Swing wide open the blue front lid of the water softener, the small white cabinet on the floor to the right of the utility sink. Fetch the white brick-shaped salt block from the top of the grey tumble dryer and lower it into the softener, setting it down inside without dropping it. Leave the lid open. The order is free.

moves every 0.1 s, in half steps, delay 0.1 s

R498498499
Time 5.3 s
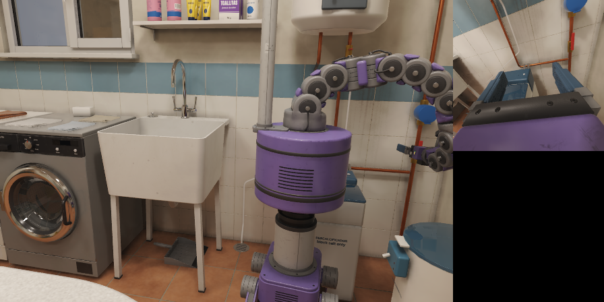C515 R696584577502506600599510497094e677524504

R497498501 E509498
E531492
E564483
E597474
E623468
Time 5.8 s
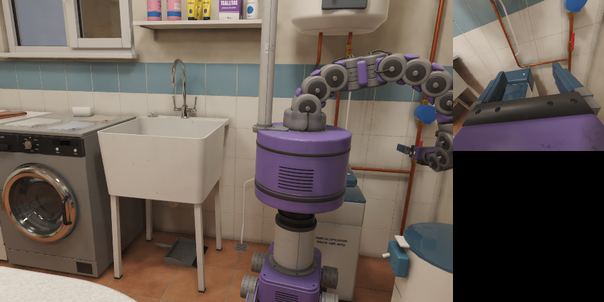C515 R696584577502506600599510498094e677524504

E638464
E640463
E629466
E605472
E571481
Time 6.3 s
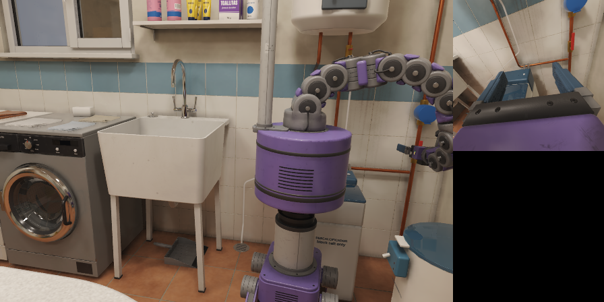C515 R696584577502506600599510498094e677524504

hold
hold
hold
hold
hold
hold
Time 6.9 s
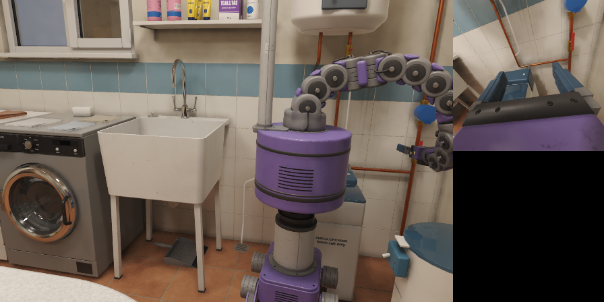C515 R696584577502506600599510498094e677524504

hold
B498502501
B490509504
B480519509
B470529513
B463536516
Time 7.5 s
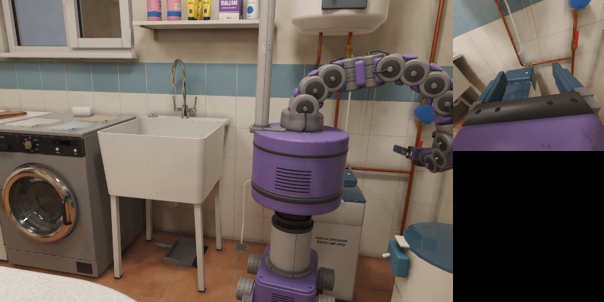C515 R689584576500506600599511499094e672524502

B458539518
B456540518
B458538518
B463534516
B469527513
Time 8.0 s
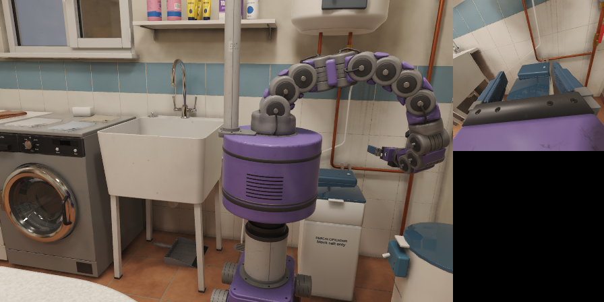C515 R658583568493506600599510506094e648524494

B478519509
B489510505
hold
hold
hold
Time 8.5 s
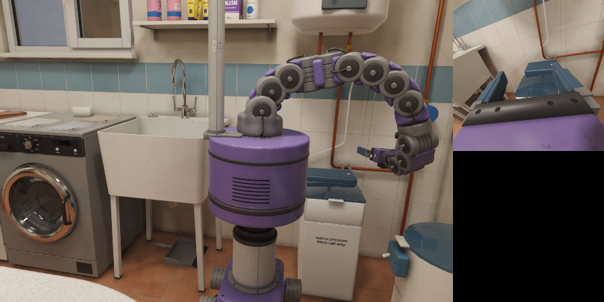C515 R649583565491507599599510508094e638525489

hold
hold
hold
hold
hold
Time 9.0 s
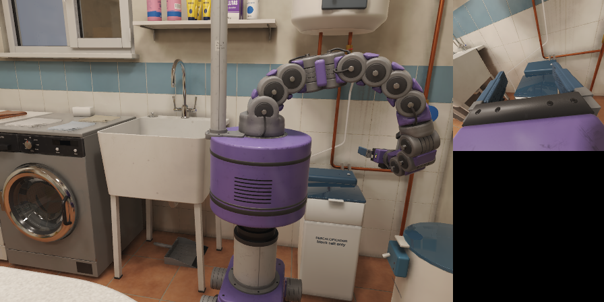C515 R649584565491506599599510508094e638524490

hold
hold
R498502500
R498516500e502522500
R498532500e502538500
R498538500e500544500
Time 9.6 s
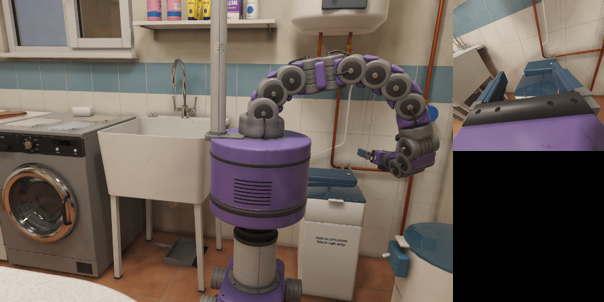C515 R649587565491507599599510508094e638526490

R498530500e500536500
R498516500
hold
hold
hold
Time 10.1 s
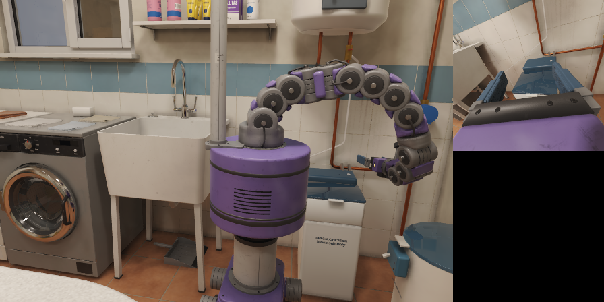C515 R649592565491506599599510508094e638533489

hold
R491520505496502500460
R485546513490506499460
R478570520486508497460
R474586523480510496460
R471596527478512496460
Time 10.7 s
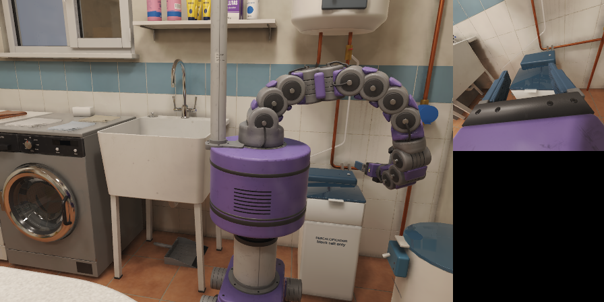C515 R646602567495512599599510504075e637538492

R469598529478512496460
R467600529478512498460
R467602527476512498460
R469600525476512496461
R471598525478512496500
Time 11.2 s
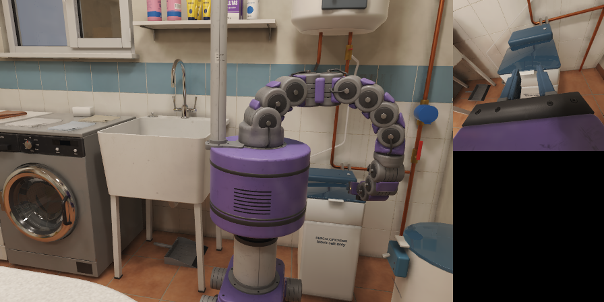C515 R638630575506532595599507491030e632552501

R469596525478512496500e484556561
R472588523480510496500
R476566518484508498500
R485544513488506499500
R493520505
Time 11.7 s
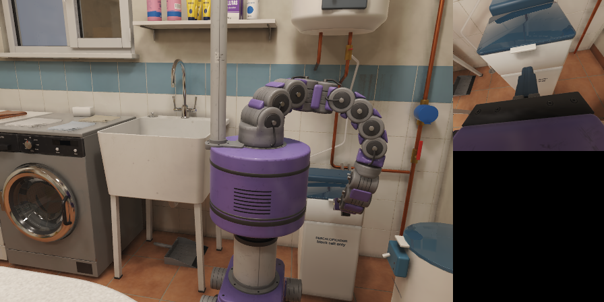C515 R630655582516548586598501481000e628567517

R496504500498502500500
hold
R498496500
hold
hold
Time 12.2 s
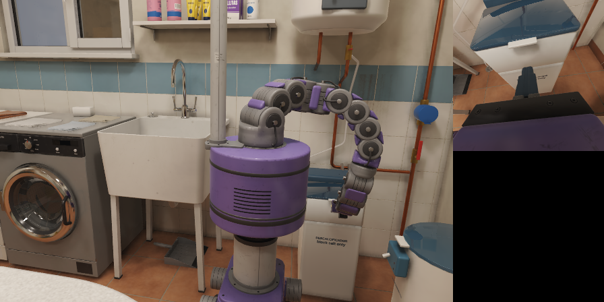C515 R630658582518550585598500479000e626568520

R498496500
R496494500
hold
hold
hold
R496504520
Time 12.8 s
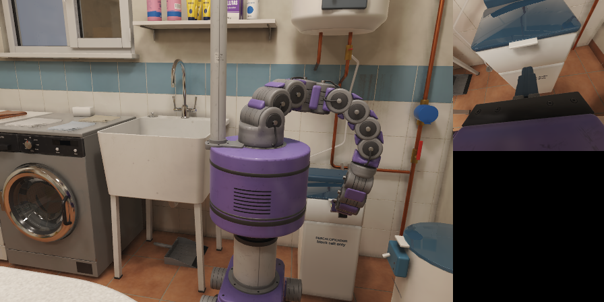C515 R629658582518550585598500480000e626568520

R494512540
R495516552
R495514552500502498500
R499508546
R504500541
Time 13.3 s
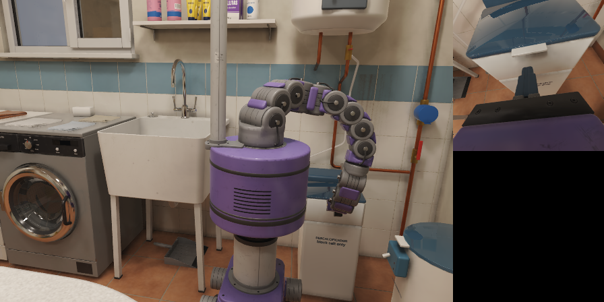C515 R628662594518550585598500479000e625571533

R507488533
R506478525
R503470512
R500464504
R498454502
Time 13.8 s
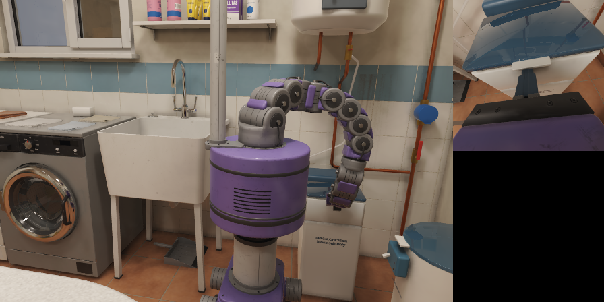C515 R630658600519550585598499479000e625568540

R498444504
R501436510500500500500
R504432517498500502500
R505424527496500502500
R506418539496500502500e507422511
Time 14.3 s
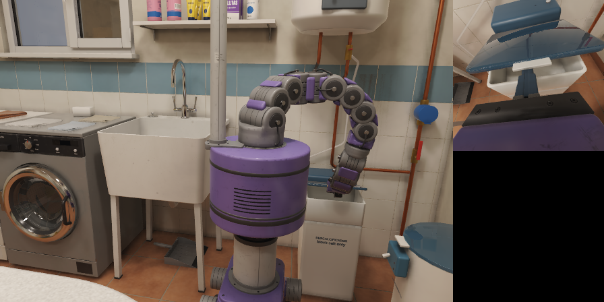C515 R630642604519552584598500478000e626554535

R509420549496498502500
R511422555496498502500
R500500500500500500510
R500492502500500500505
hold
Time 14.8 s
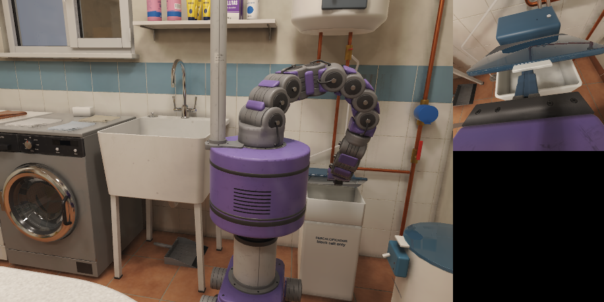C515 R632632609518553583598500479002e627543536

hold
hold
R499482506
R502464516498500500500
R504452524
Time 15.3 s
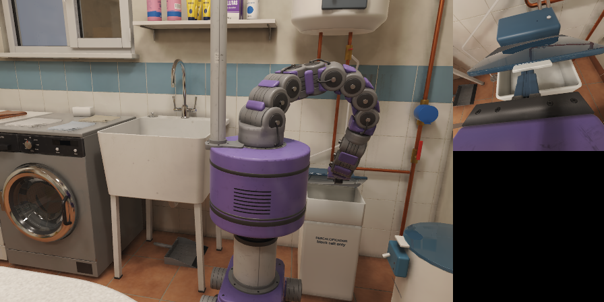C515 R632630610518554582598500479000e627542536

R505448529498500500500
R507450535496500500500
R510448545498500500500
R509452551498500500500
R509456553496500502500
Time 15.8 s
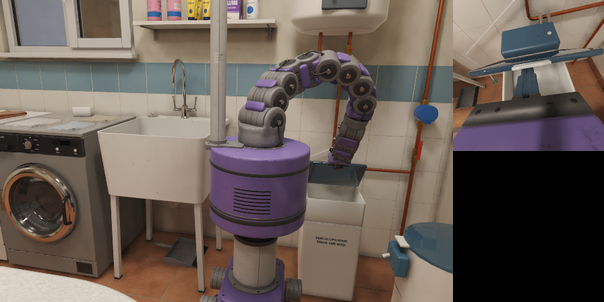C515 R634617620518556581598500479000e625529542

R512458560
R512464563498500500500
R510474561
R510482563496500500500
R510488561
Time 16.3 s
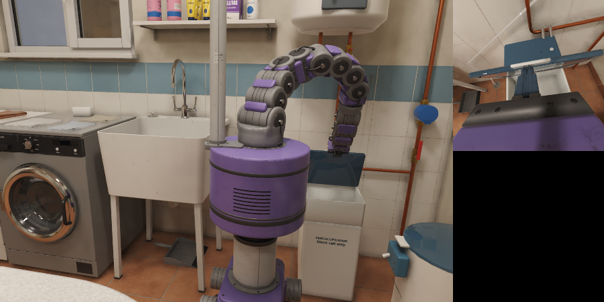C515 R638608637517558580598500479000e622518558

R510496559496500502500
R509502553
R507502547
R506496539498502500500
R505496535
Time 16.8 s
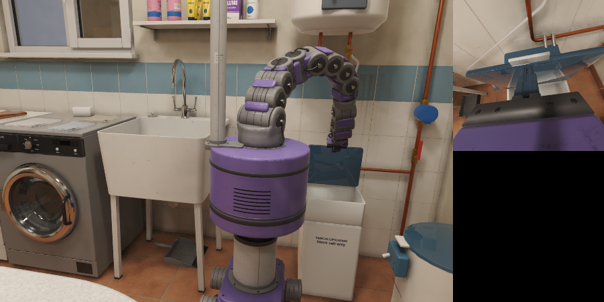C515 R641607652517560578598500479000e619515575

R503498532498500498500
R505496527
R502494516500500500500
R498496500
R494492479
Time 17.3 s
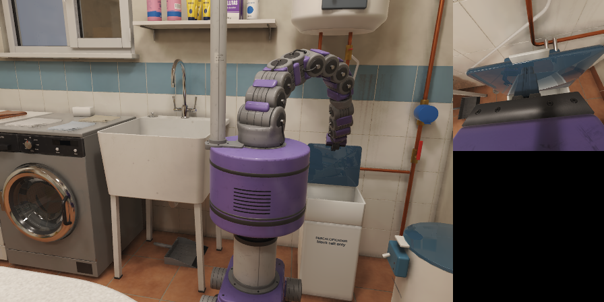C515 R642607659517561577598500479000e616515584

R492488463
R489482451e513480455
R489480447
R492488463
R495496485
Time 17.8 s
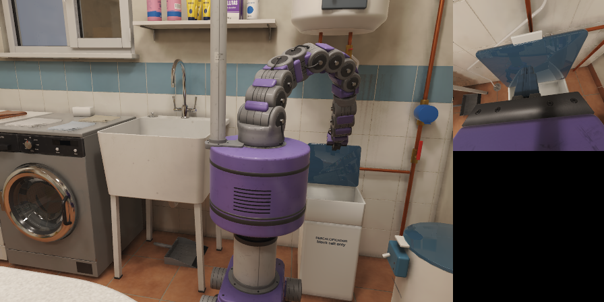C515 R640604648517561577598500479000e619512574

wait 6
R498496498
hold
hold
hold
R494496499
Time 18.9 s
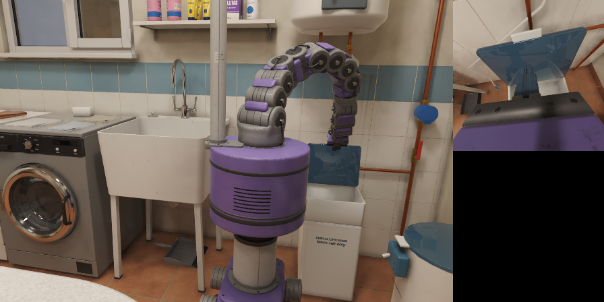C515 R640604647517561577598500479000e619511572

R485492505498500504500
R471488509497500510500
R458484514495502514500
R446480515492502515500
R432478515490504519500
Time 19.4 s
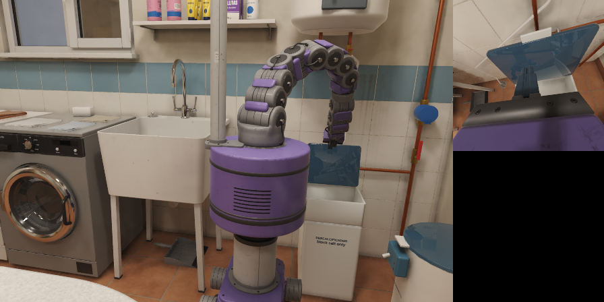C515 R633601650512565575597507478000e617508575

R423476510488506523500
R417472506484506522500
R418468500482510520500e446442535
R419468490478514518500e440440536
R422466480476516516500e433434529
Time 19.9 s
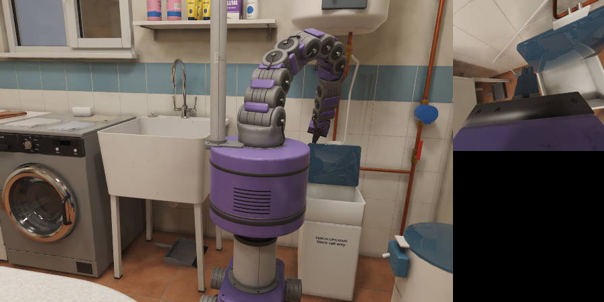C515 R612595652504577564592522469000e606495582

R429466469475520512500e429434523
R438466460475526508500e428436515
R450462453476530502500e427438507
R463460444478532498500e430444497
R480452444483534492500e433446489
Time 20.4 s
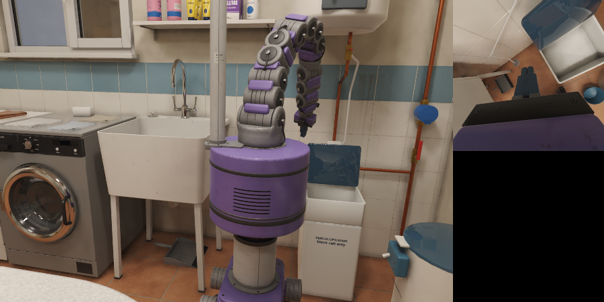C515 R597585642510589544581519444000e585476588

R491448445487536487500e435450485
R500448444490536483500
R509446447494536481500e442460482
R517444449498536482500e450464477
R519446454502532480500e452470477
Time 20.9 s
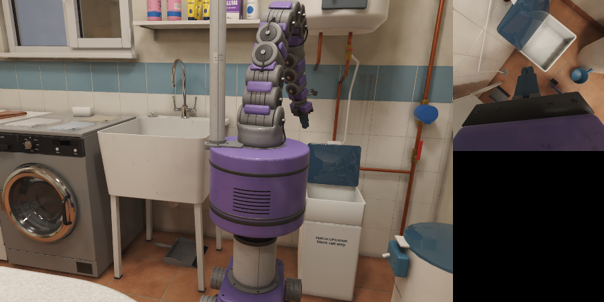C515 R597571627535589529559503419000e565462584

R520446458504528480500e456474479
R520452462506526482500e464480482
R519458472506522484500e471484485
R514464479505516488500
R510476485505510492500
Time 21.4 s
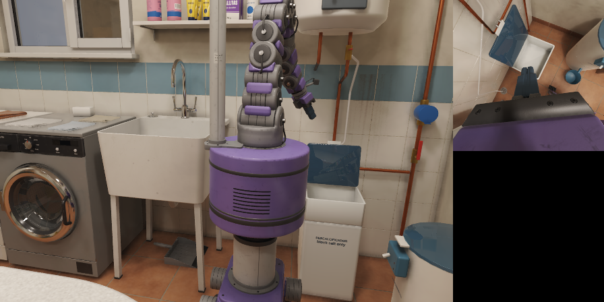C515 R602558618555581522538500408000e553455578

R505488490502506496500
hold
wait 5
R500498498
hold
hold
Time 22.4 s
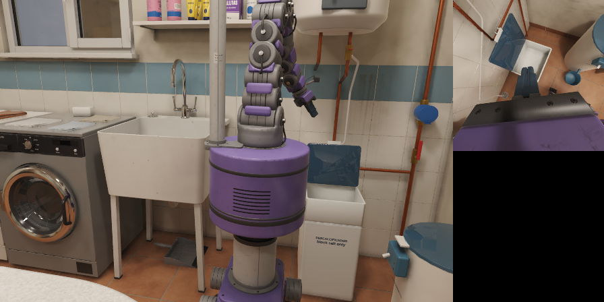C515 R603556616558579521534500406000e551454577

hold
B500502500
B500506500
B500510500
R496496498 B500514500
B500518500
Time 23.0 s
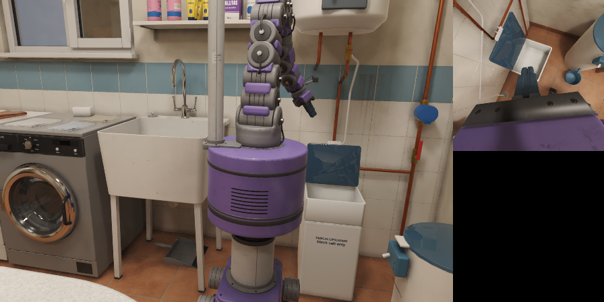C515 R601557617557579521534500406000e549454577

B500522499
B500525499
B500528500
B500531500
B500535499
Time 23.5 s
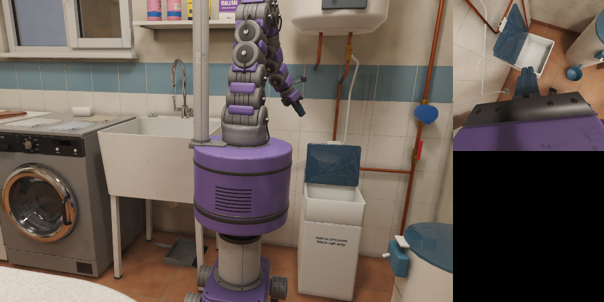C515 R588556619557579521534500406000e537454580

B500539499
B500542500
B500545500
B500547499
B500550499
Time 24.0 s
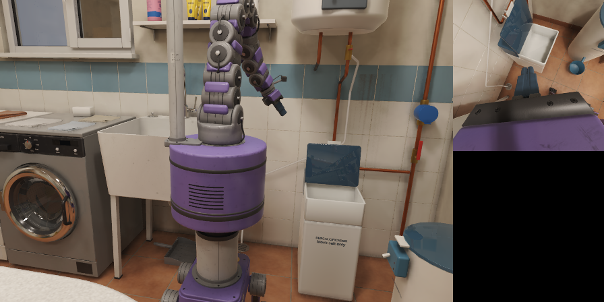C515 R565556624558579521534500406000e515454584

B501553499
B501556499
B500559499
B500561499
B500563499
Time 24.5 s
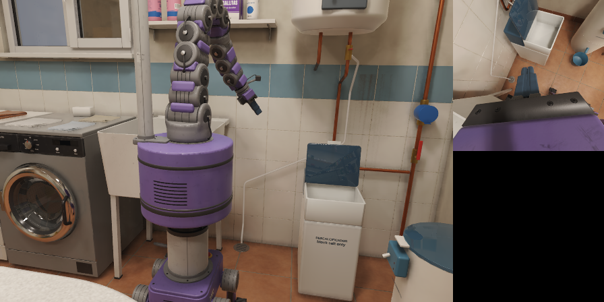C515 R536556630558579521534500406000e487454590

B500565499
B500567499
B500568499
B500569499
B500571499
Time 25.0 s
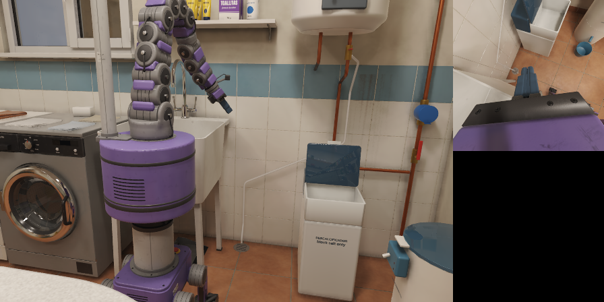C515 R501556637558579521533500406000e451454598

B500573499
B500574499
B500574499
B500574499
B501575499
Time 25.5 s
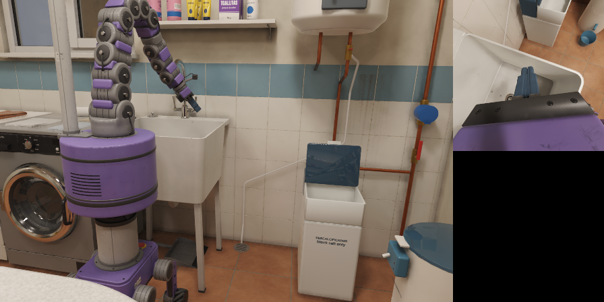C515 R461556646558579520533500406000e412454606

B501575499
B500575499
B500575499
B500575499
R498498500 B500574499
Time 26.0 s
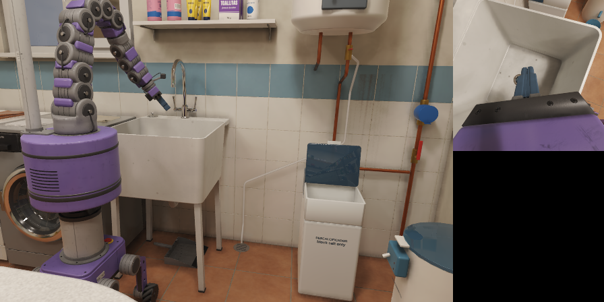C515 R421556654558579520533500405000e372454615

B500573499
B500572499
B500571499
B500570499
B501569499
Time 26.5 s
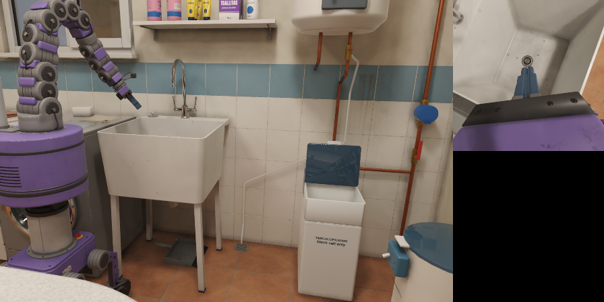C515 R383556663558579520532500405000e334454624

B501567499
B500565499
B500563499
B500561499
B500559499
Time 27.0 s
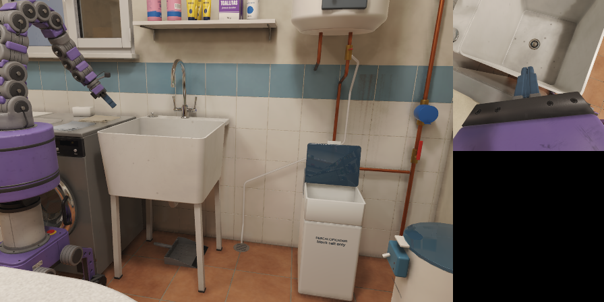C515 R348556671558579520532500405000e298454632

B500556499
B500553499
B500550499
B500548500
B500545500
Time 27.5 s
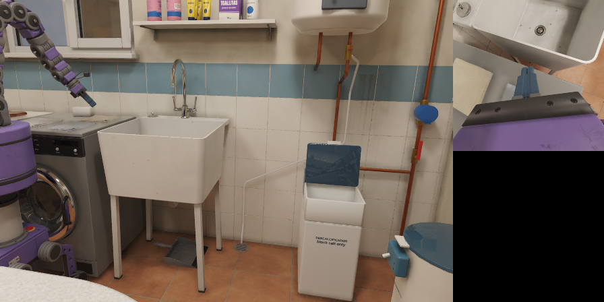C515 R319556678558579519532500405000e269454639

B500542499
B500538499
B500535500
B500532500
B500529499
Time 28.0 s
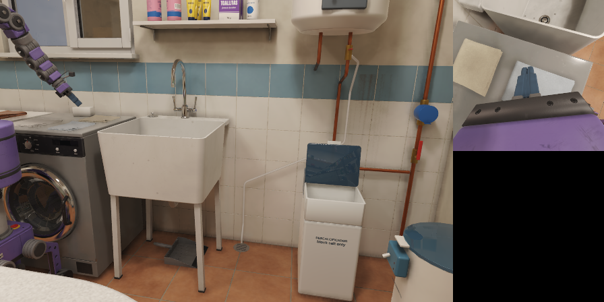C515 R298556683558579519531500405000e247454645

B500525499
B500521500
B500517500
B500514500
B501510500
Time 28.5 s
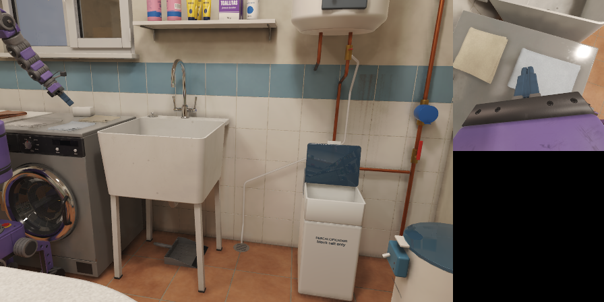C515 R286556685558579519531500405000e234454648

B501506500
hold
hold
hold
hold
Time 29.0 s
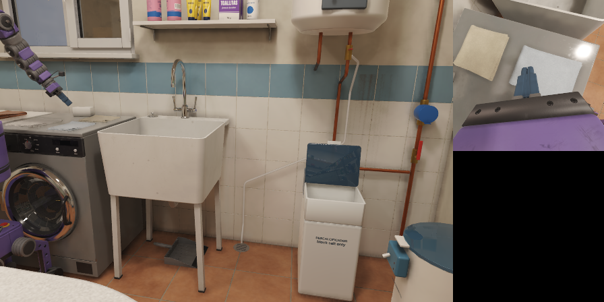C515 R285556686558579519531500405000e232454649

hold
R491498519500502500540
R483498543500504500540
R473498566500508500540
R466496582502510500540
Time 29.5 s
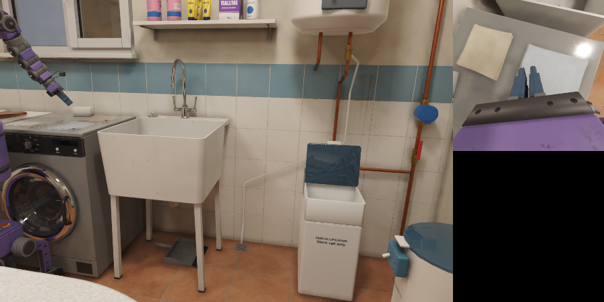C515 R282557693559579518529500404015e233455651

R460498590502510500540
R460500592500510498540
R460496596500510498540
R458498595502510500540
R460498596502512500539
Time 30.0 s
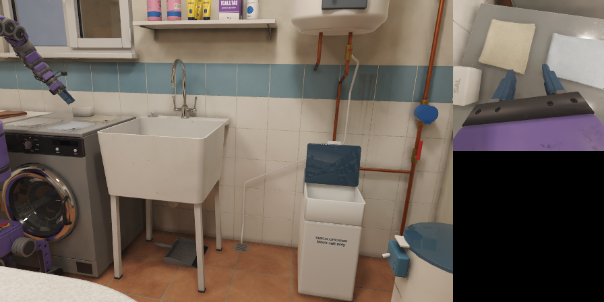C515 R272557718560579511519499402060e231461669

R460498596502510498500
R459496598502510498500
R460496592502510498500
R464496590502508498500
R466494584502508498500e439548576
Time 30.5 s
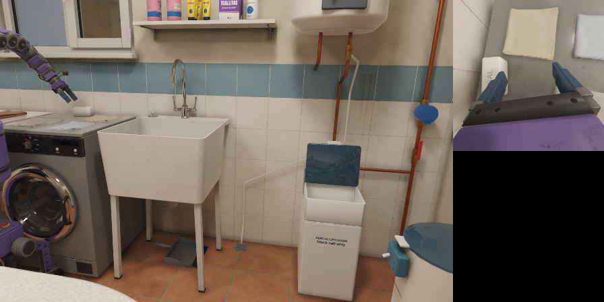C515 R261557744561579504508499400094e218473690

R469496578502506498500
R471502568502506498500
R474498560502506498500
R481494551502504500500
R483496543502502500500
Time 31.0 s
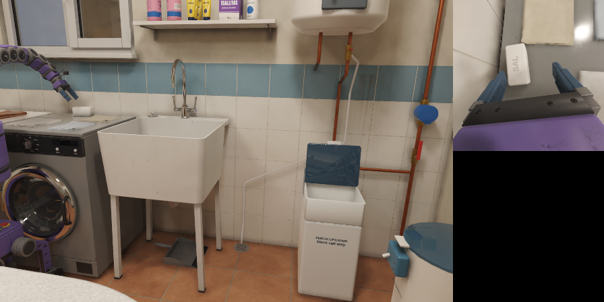C515 R253557763561579500501499400094e204488707

R490498527502502498500
hold
R502496500
hold
hold
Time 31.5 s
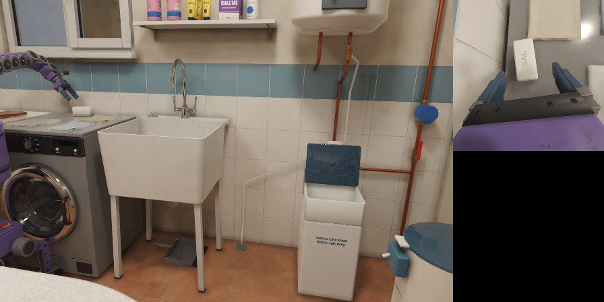C515 R251558768562579499499500400094e200497712

hold
hold
R504494496
hold
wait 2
R514514507
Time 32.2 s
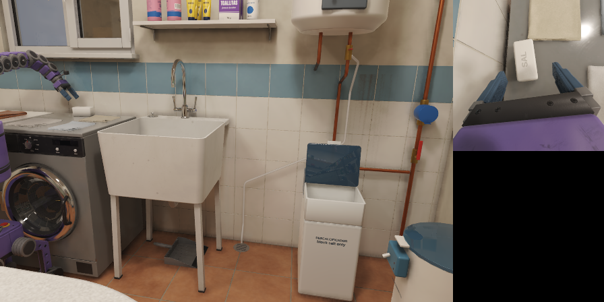C515 R251557768562579500499500400094e201496712

R529532516500502502500
R541552517
R549560509
R546556503
R540548499
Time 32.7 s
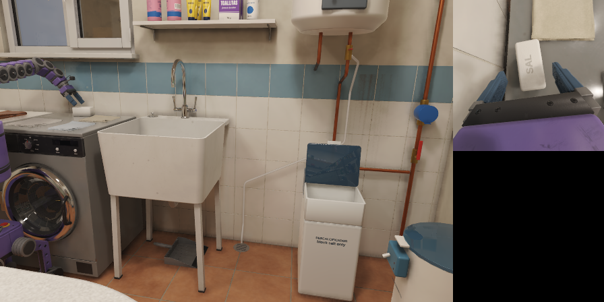C515 R259568772561579499498500400094e206510716

R532536496
R526528496
R514516497
hold
hold
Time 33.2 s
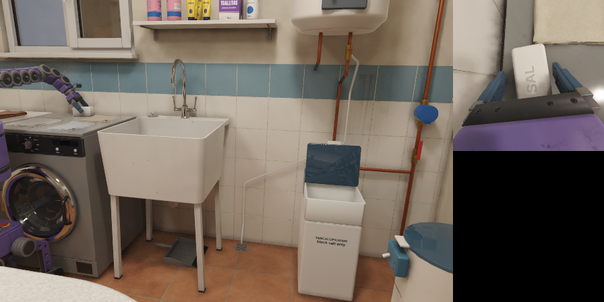C515 R267578772561579499499500400094e211518717

R502496496500500500460
R502496496500500500460
R502498496500500500460
R502496496500500500460
R502496498502500500460
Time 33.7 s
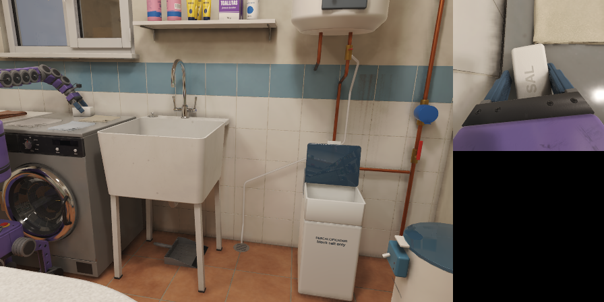C515 R267578772561579499499500400071e211518717

R502496498502500500460
R500496496500500500490
R500496496500500500490
R502496496502500500490
hold
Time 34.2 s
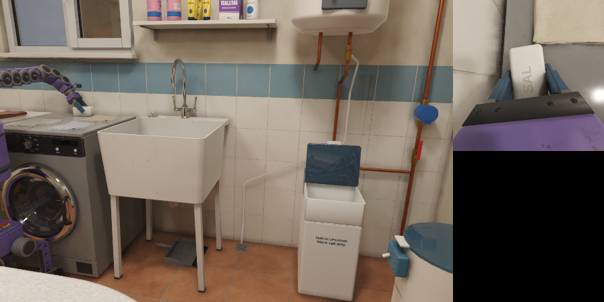C515 R267578772561579499499500400064e211518717

hold
hold
hold
R501474492
R499452484
R498428472
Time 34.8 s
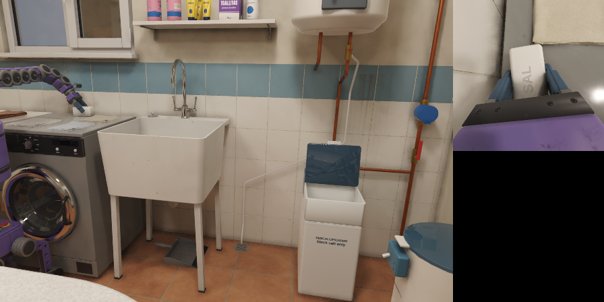C515 R267577772561579499499500400064e211516716

R499424460
R505430448500498498500
R508446440500494500500
R510462435500494502500
R515476429500494500500
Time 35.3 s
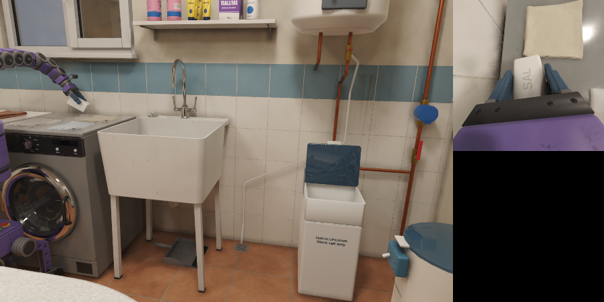C515 R267562761562579501502501400064e213490706

R517486427498494500500
R517488423498492502500
R520488415500492502500
R520488407500492502500
R522488403500490500500
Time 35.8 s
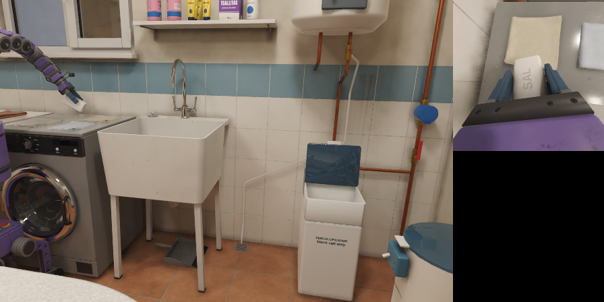C515 R271559741562579506510500400064e225473688

R525488395500490500500
R525486393500490500500
R525488393498490500500
R525490395498490500500
R525488397498490500500
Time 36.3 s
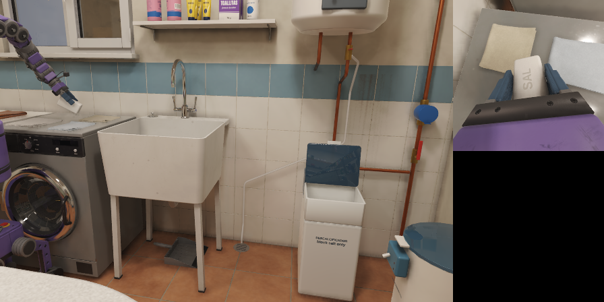C515 R277558713561578514521501402064e236462665

R525488399498490500500e515474427
R524486409500490500500e504476436
R519490427498494500500e501484452
R511490451498498500500e502492470
R507492478
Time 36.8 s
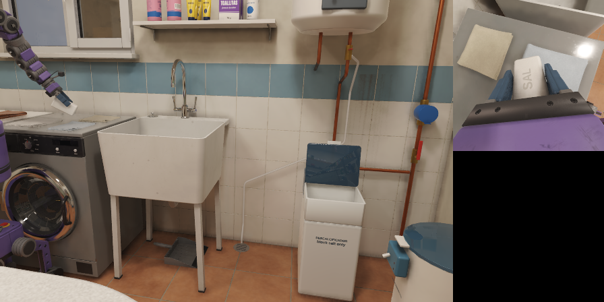C515 R283557688559579519531501405064e238455646

R502494494500500500500
hold
R498492498
hold
hold
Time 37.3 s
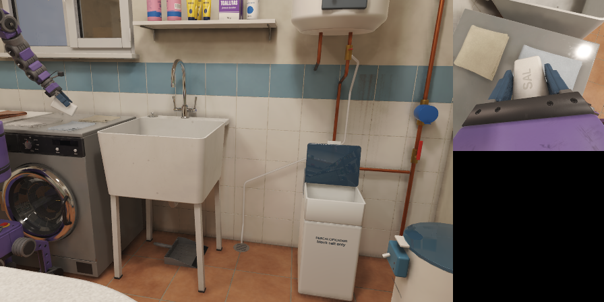C515 R284556686559579519531500405064e238454644

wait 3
B500499500
B500490500
B500475500
B501461501
B501455501
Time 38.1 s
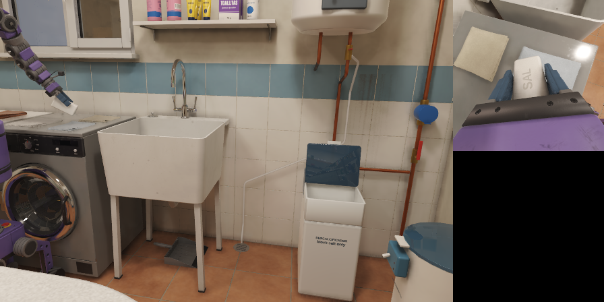C515 R286556685560578519531500405064e242454643

B501458500
B500471500
B500489500
hold
B500503500
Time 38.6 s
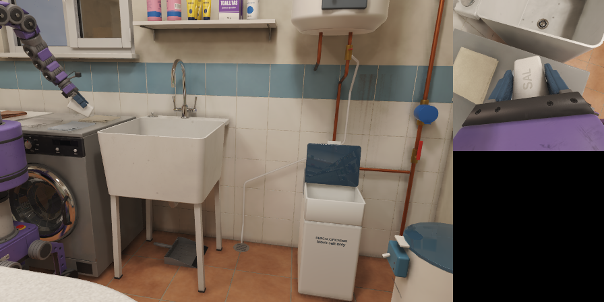C515 R309557680558579520531501405064e260454639

B500499500
R500494496500500502500 B500495500
B500493500
B500492500
R502494496 B500492500
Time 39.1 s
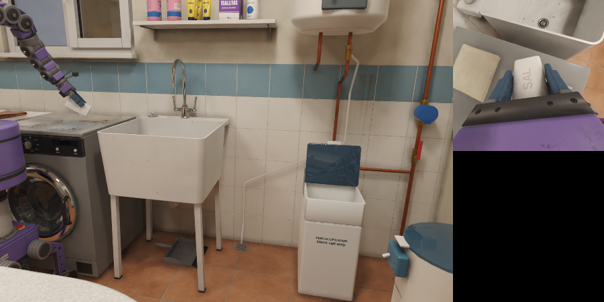C515 R306556681559579519531500405064e261454639

B500493500
B500493500
B500492500
B500491500
B500491500
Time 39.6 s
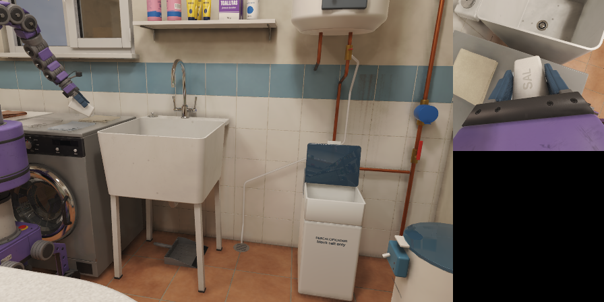C515 R311556680559579519531500405064e265454638

B500490500
B501490501
B501490501
B500489500
B500489500
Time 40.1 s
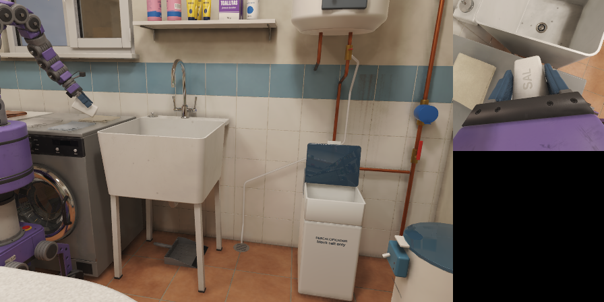C515 R316556679558579519531500405064e270454637

B500489500
B500490500
B500490500
B500491500
B500491500
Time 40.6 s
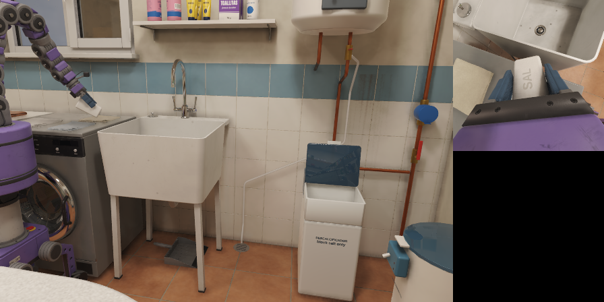C515 R321556677558579519531500405064e276454636

B500492500
B500492500
B500493500
B500494500
B500495500
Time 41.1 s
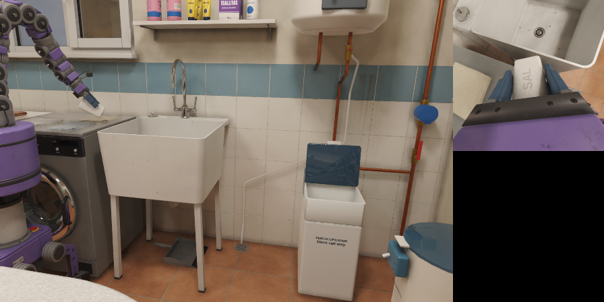C515 R326556676558579519531500405064e280454635

B500495500
B500496500
hold
B500499500
hold
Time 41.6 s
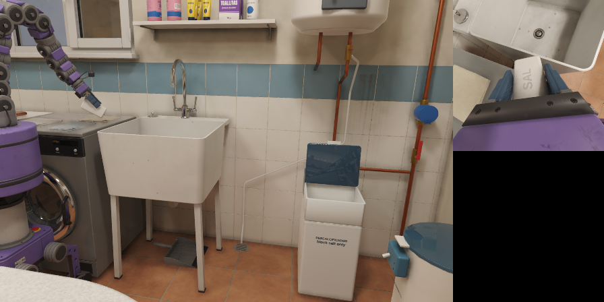C515 R328556676558579519531500405064e282454634

hold
B500499500
hold
B501498500
hold
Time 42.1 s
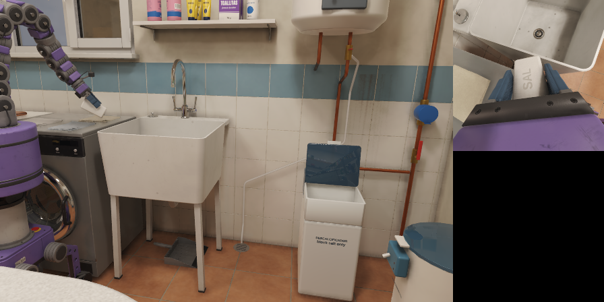C515 R328556676558579519531500405064e283454634

B500498500
B499498500
B500497500
B500497500
B500497500
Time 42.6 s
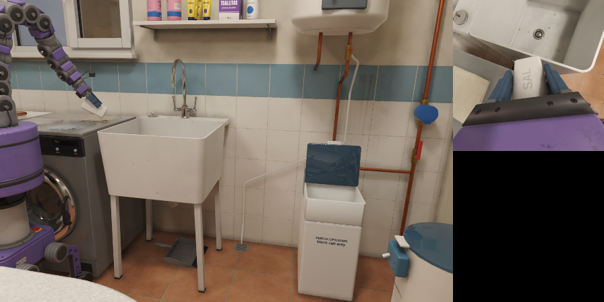C515 R329556676559579519531500405064e284454634

B500496500
B500496500
B500496500
B500496500
B500495500
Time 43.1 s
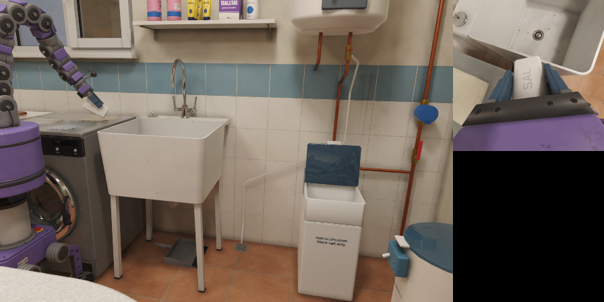C515 R331556675558579519531500405064e286454633

B500495500
B500495500
B500495500
B501495500
B501494500
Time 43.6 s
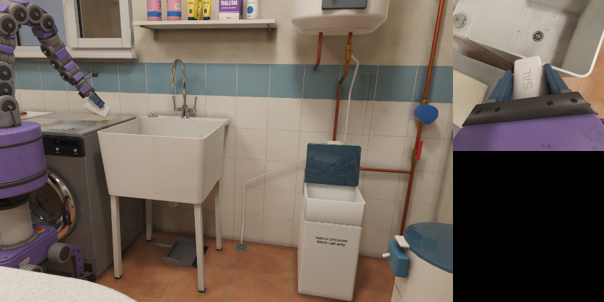C515 R333556675559579519531500405064e288454633

B500503500
B500511499
B500512500
hold
hold
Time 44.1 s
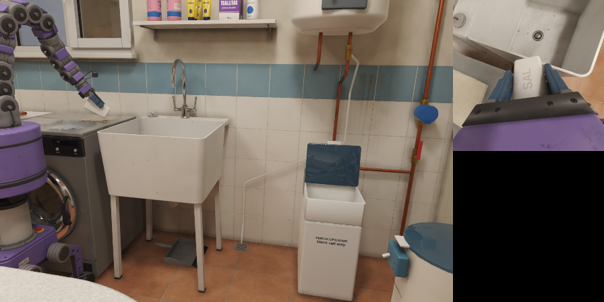C515 R332556675558579519531500405064e286454633

hold
hold
hold
hold
hold
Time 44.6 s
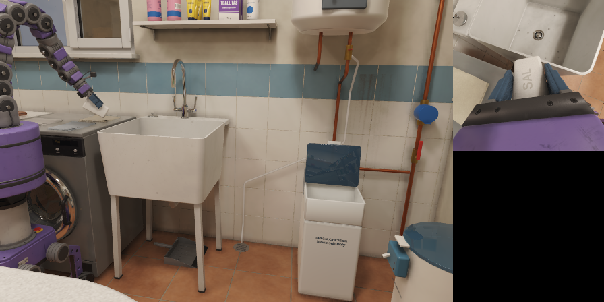C515 R331556675558579520531500405064e286454633

hold
hold
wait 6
B500501500
B500504500
B500505500
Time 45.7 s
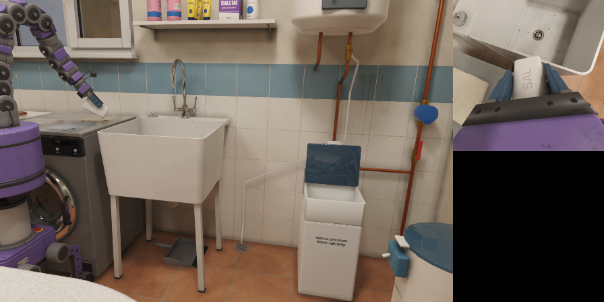C515 R331556675558579520531500405064e286454633

B500505500
B499499500
B493493502
B481486505
B470482507
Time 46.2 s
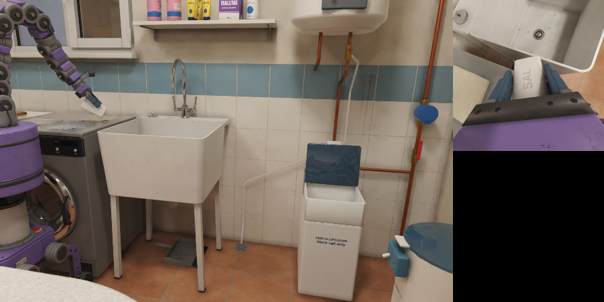C515 R329556675559579519532500405064e285454632

B467481507
B474486505
B488494503
B498498501
B502496500
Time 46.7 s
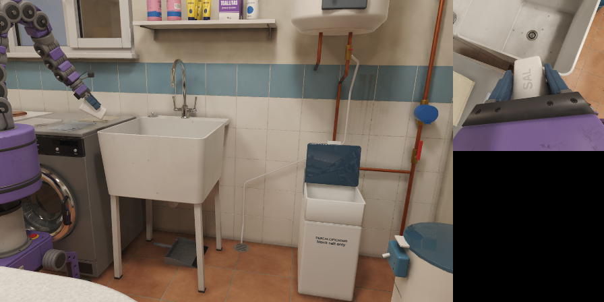C515 R334556660558579521534501406064e288454618

B502491499
B501486500
B501481500
B501477500
B501474500
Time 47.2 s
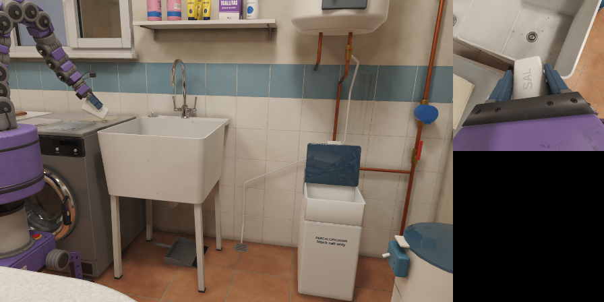C515 R337556661558579521534500406064e294454618

B501470500
B501467500
B502464500
B502461500
B502457500
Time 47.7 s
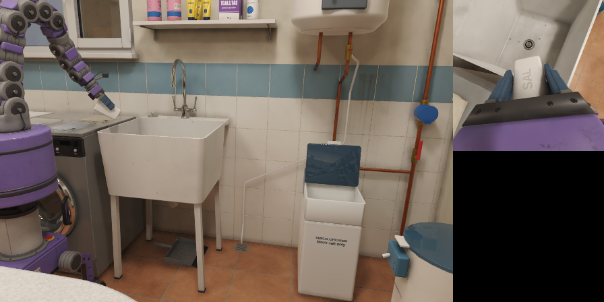C515 R355556658558579521533500406064e311454615

B502453500
B503450500
B503447500
B503444500
B502442500
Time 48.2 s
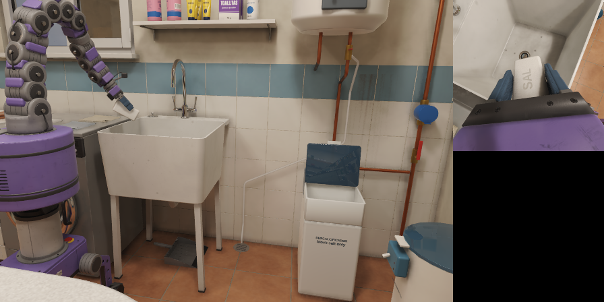C515 R381556654558579521533500406064e337454611

B502440500
B503437500
B504435500
B503433500
B503431500
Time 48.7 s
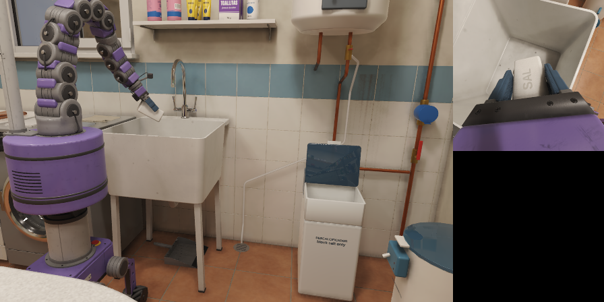C515 R414556648558579521533500406064e370454605

B503430500
B504429500
B504427500
B503426500
B503426500
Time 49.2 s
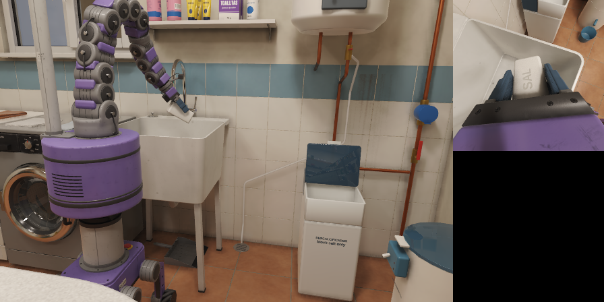C515 R453556642558579521533500406064e409454599

B504426500
B504425500
B503425500
B503425500
B504426500
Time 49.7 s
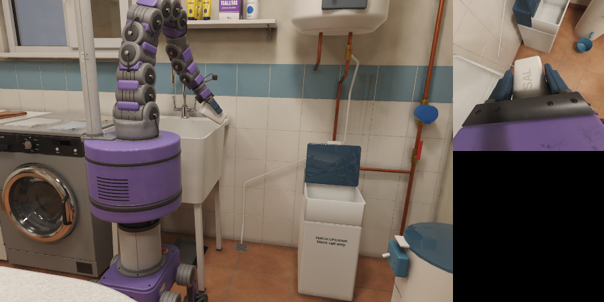C515 R494556635558579521533500406064e449454593

B504427500
B503427500
B503428500
B503429500
B503431500
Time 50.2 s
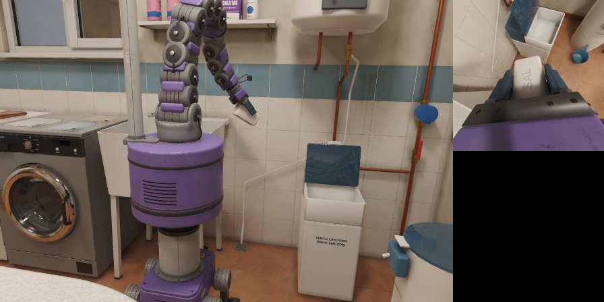C515 R534556629558579521533500406064e489454586

B503433500
B504435500
B503437500
B503439500
B503442500
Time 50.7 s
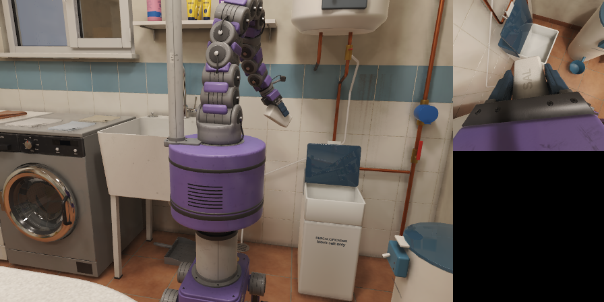C515 R570556623558579521534500406064e526454580

B503444500
B502447500
B502450500
R496492498 B502453500
B502456500
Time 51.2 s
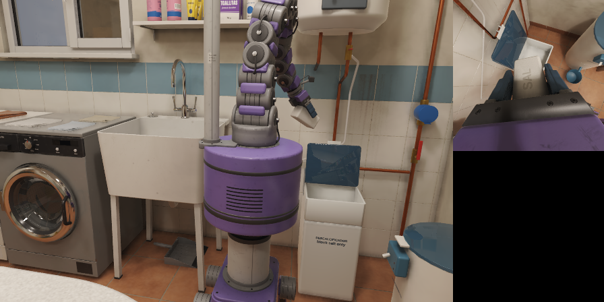C515 R601556618558579521534500406064e556454575

B502459500
B502463500
B502467500
B501470500
B501474500
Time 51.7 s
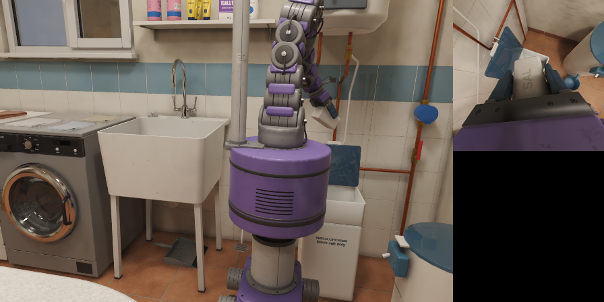C515 R622556615558579521534500406064e577454572

B501478500
B501482500
B501485500
B501489500
B500494500
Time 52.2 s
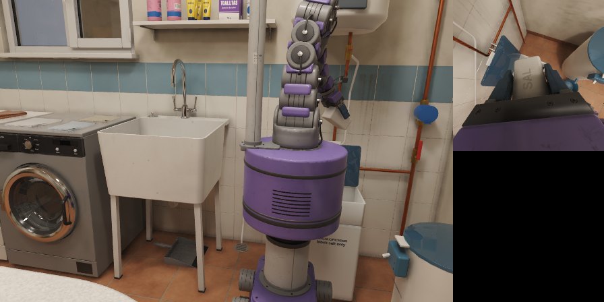C515 R634556613558579521534500406064e589454570

hold
hold
hold
hold
hold
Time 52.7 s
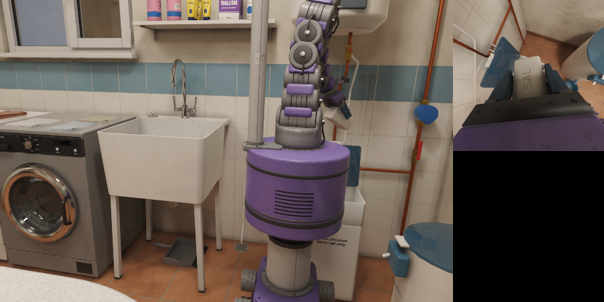C515 R635556613558579521534500406064e590454570

R504516502500504500500
R509540509500508500500
R516566518500512500500
R522582522500516500500
R524592524500518500500e524584589
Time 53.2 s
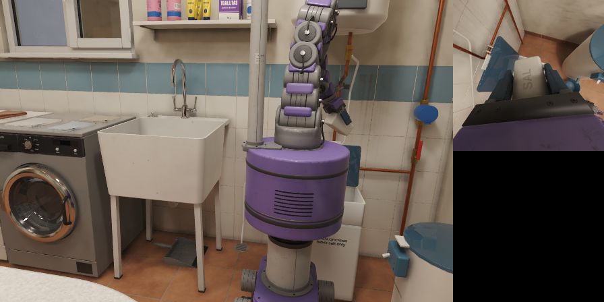C515 R637566615559579518528500404064e592461579

R524594524500518500500e524588585
R520594522500518502500e529590575
R522594522502518502500e528594569
R524594522502518500500
R522594520500516500500
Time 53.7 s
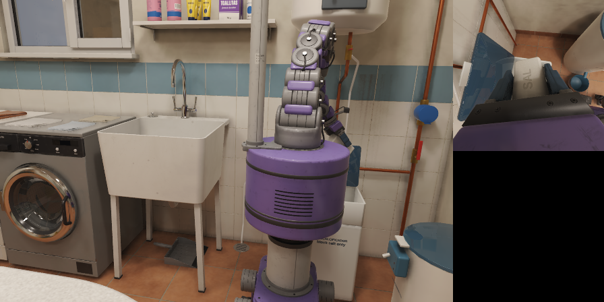C515 R645594622561579506510500401064e599486601

R520592520500516500500
R518592520500514500500
R513590515500512502500
R507582511502508500500
R502578504502504500500
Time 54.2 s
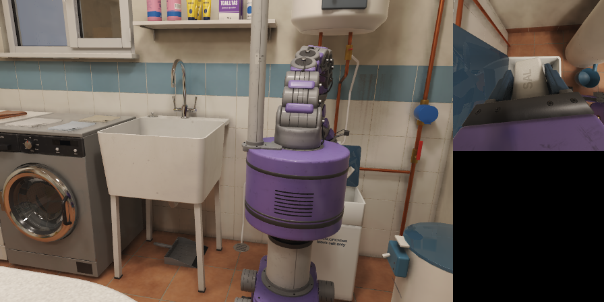C515 R651622628562579497496499400064e604514615

R502574504500502500500
R498576500500502502500
R496576500
R496576500
R494576497
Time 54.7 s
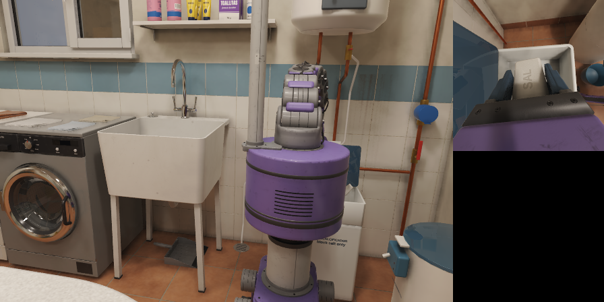C515 R652645629561579495492500400064e603537621

R498566500
R496556498
R496540500
R494528499e502540504
R490520499
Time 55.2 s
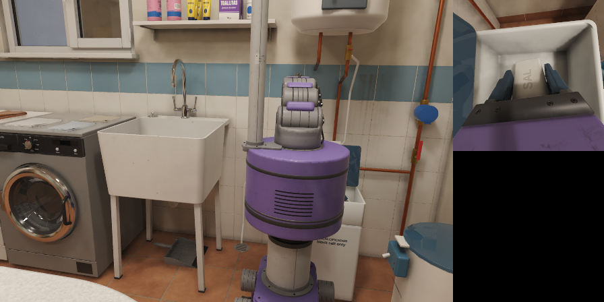C515 R652665629561579495493500400064e600557622

R488518497502500504500
R480514498501500506500
R476510500501500506500
R476512502499500508500
R480514500501500508500
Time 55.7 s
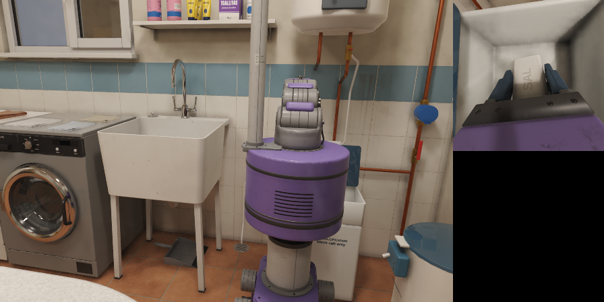C515 R648671629559581496493500400064e599561623

R482516500501500508500
R484518500501500508500
R488518501
R492514499502498504500
R494506499
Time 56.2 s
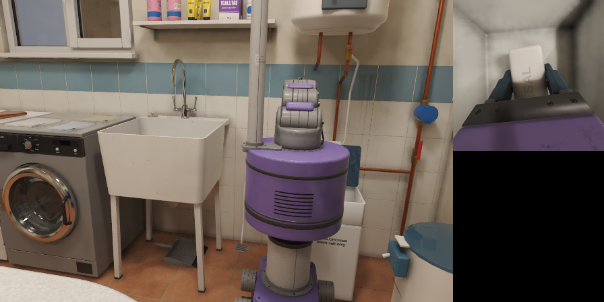C515 R644677629554584496492500400064e598565623

hold
hold
R498508498502500500523
hold
hold
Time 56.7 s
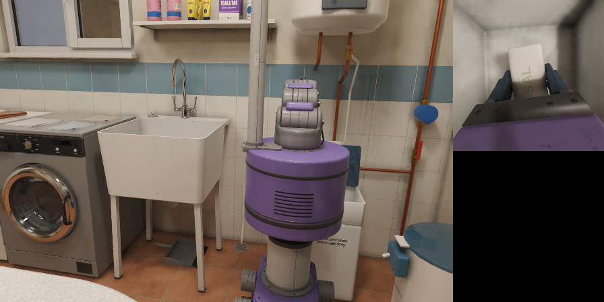C515 R644678630553585496493499400069e598566623

hold
hold
hold
R498486498
R496464498
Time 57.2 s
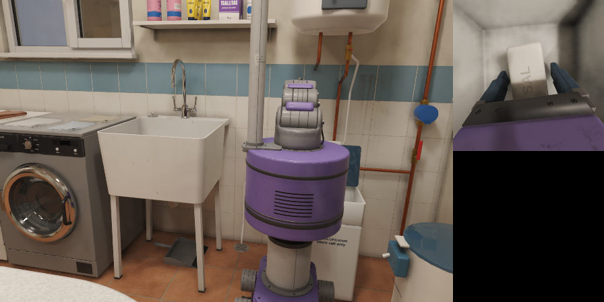C515 R644679630553585496493500400087e598567622

R494440499
R494422501
R494414497
R495410493
R491410487
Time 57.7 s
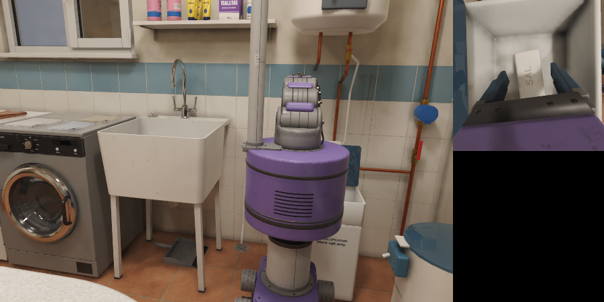C515 R642663630553585497493500400087e599550623

R490410481
R485410468
R480408460
R476408454
R479414450
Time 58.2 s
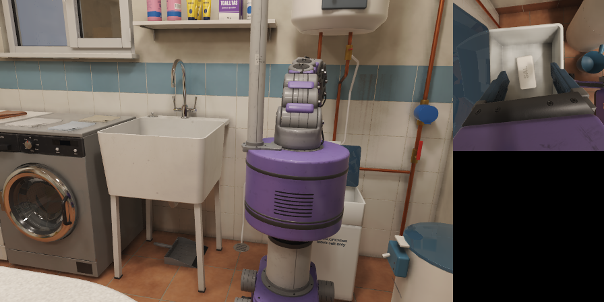C515 R637639624553585497494501400087e600526617

R482428454
R487446465
R492468479
R497486490
hold
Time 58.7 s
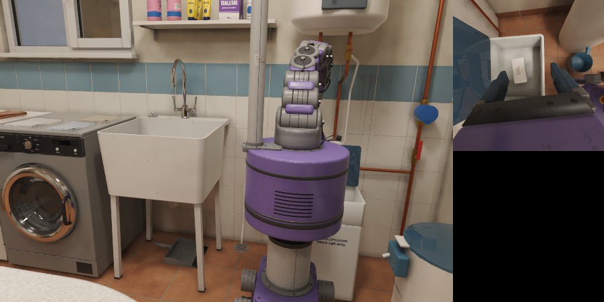C515 R632623614553585497493501400087e601509609

hold
hold
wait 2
R498498500
hold
R498498500
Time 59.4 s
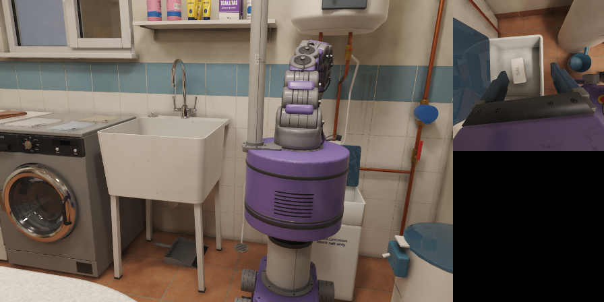C515 R632623614553585496493500400087e600509609

hold
hold
hold
hold
hold
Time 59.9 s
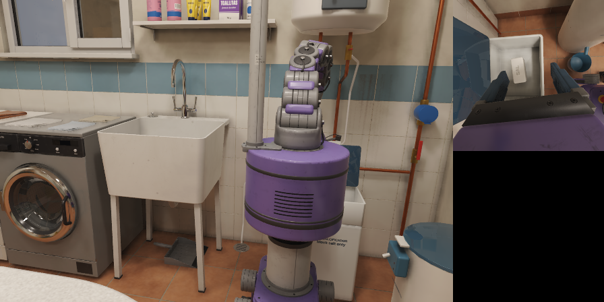C515 R632623614553585496493500400087e600509609

hold
hold
hold
hold
hold
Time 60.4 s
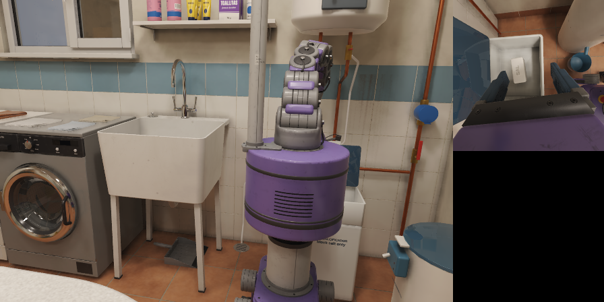C515 R632623614553585496493500400087e600509609

done
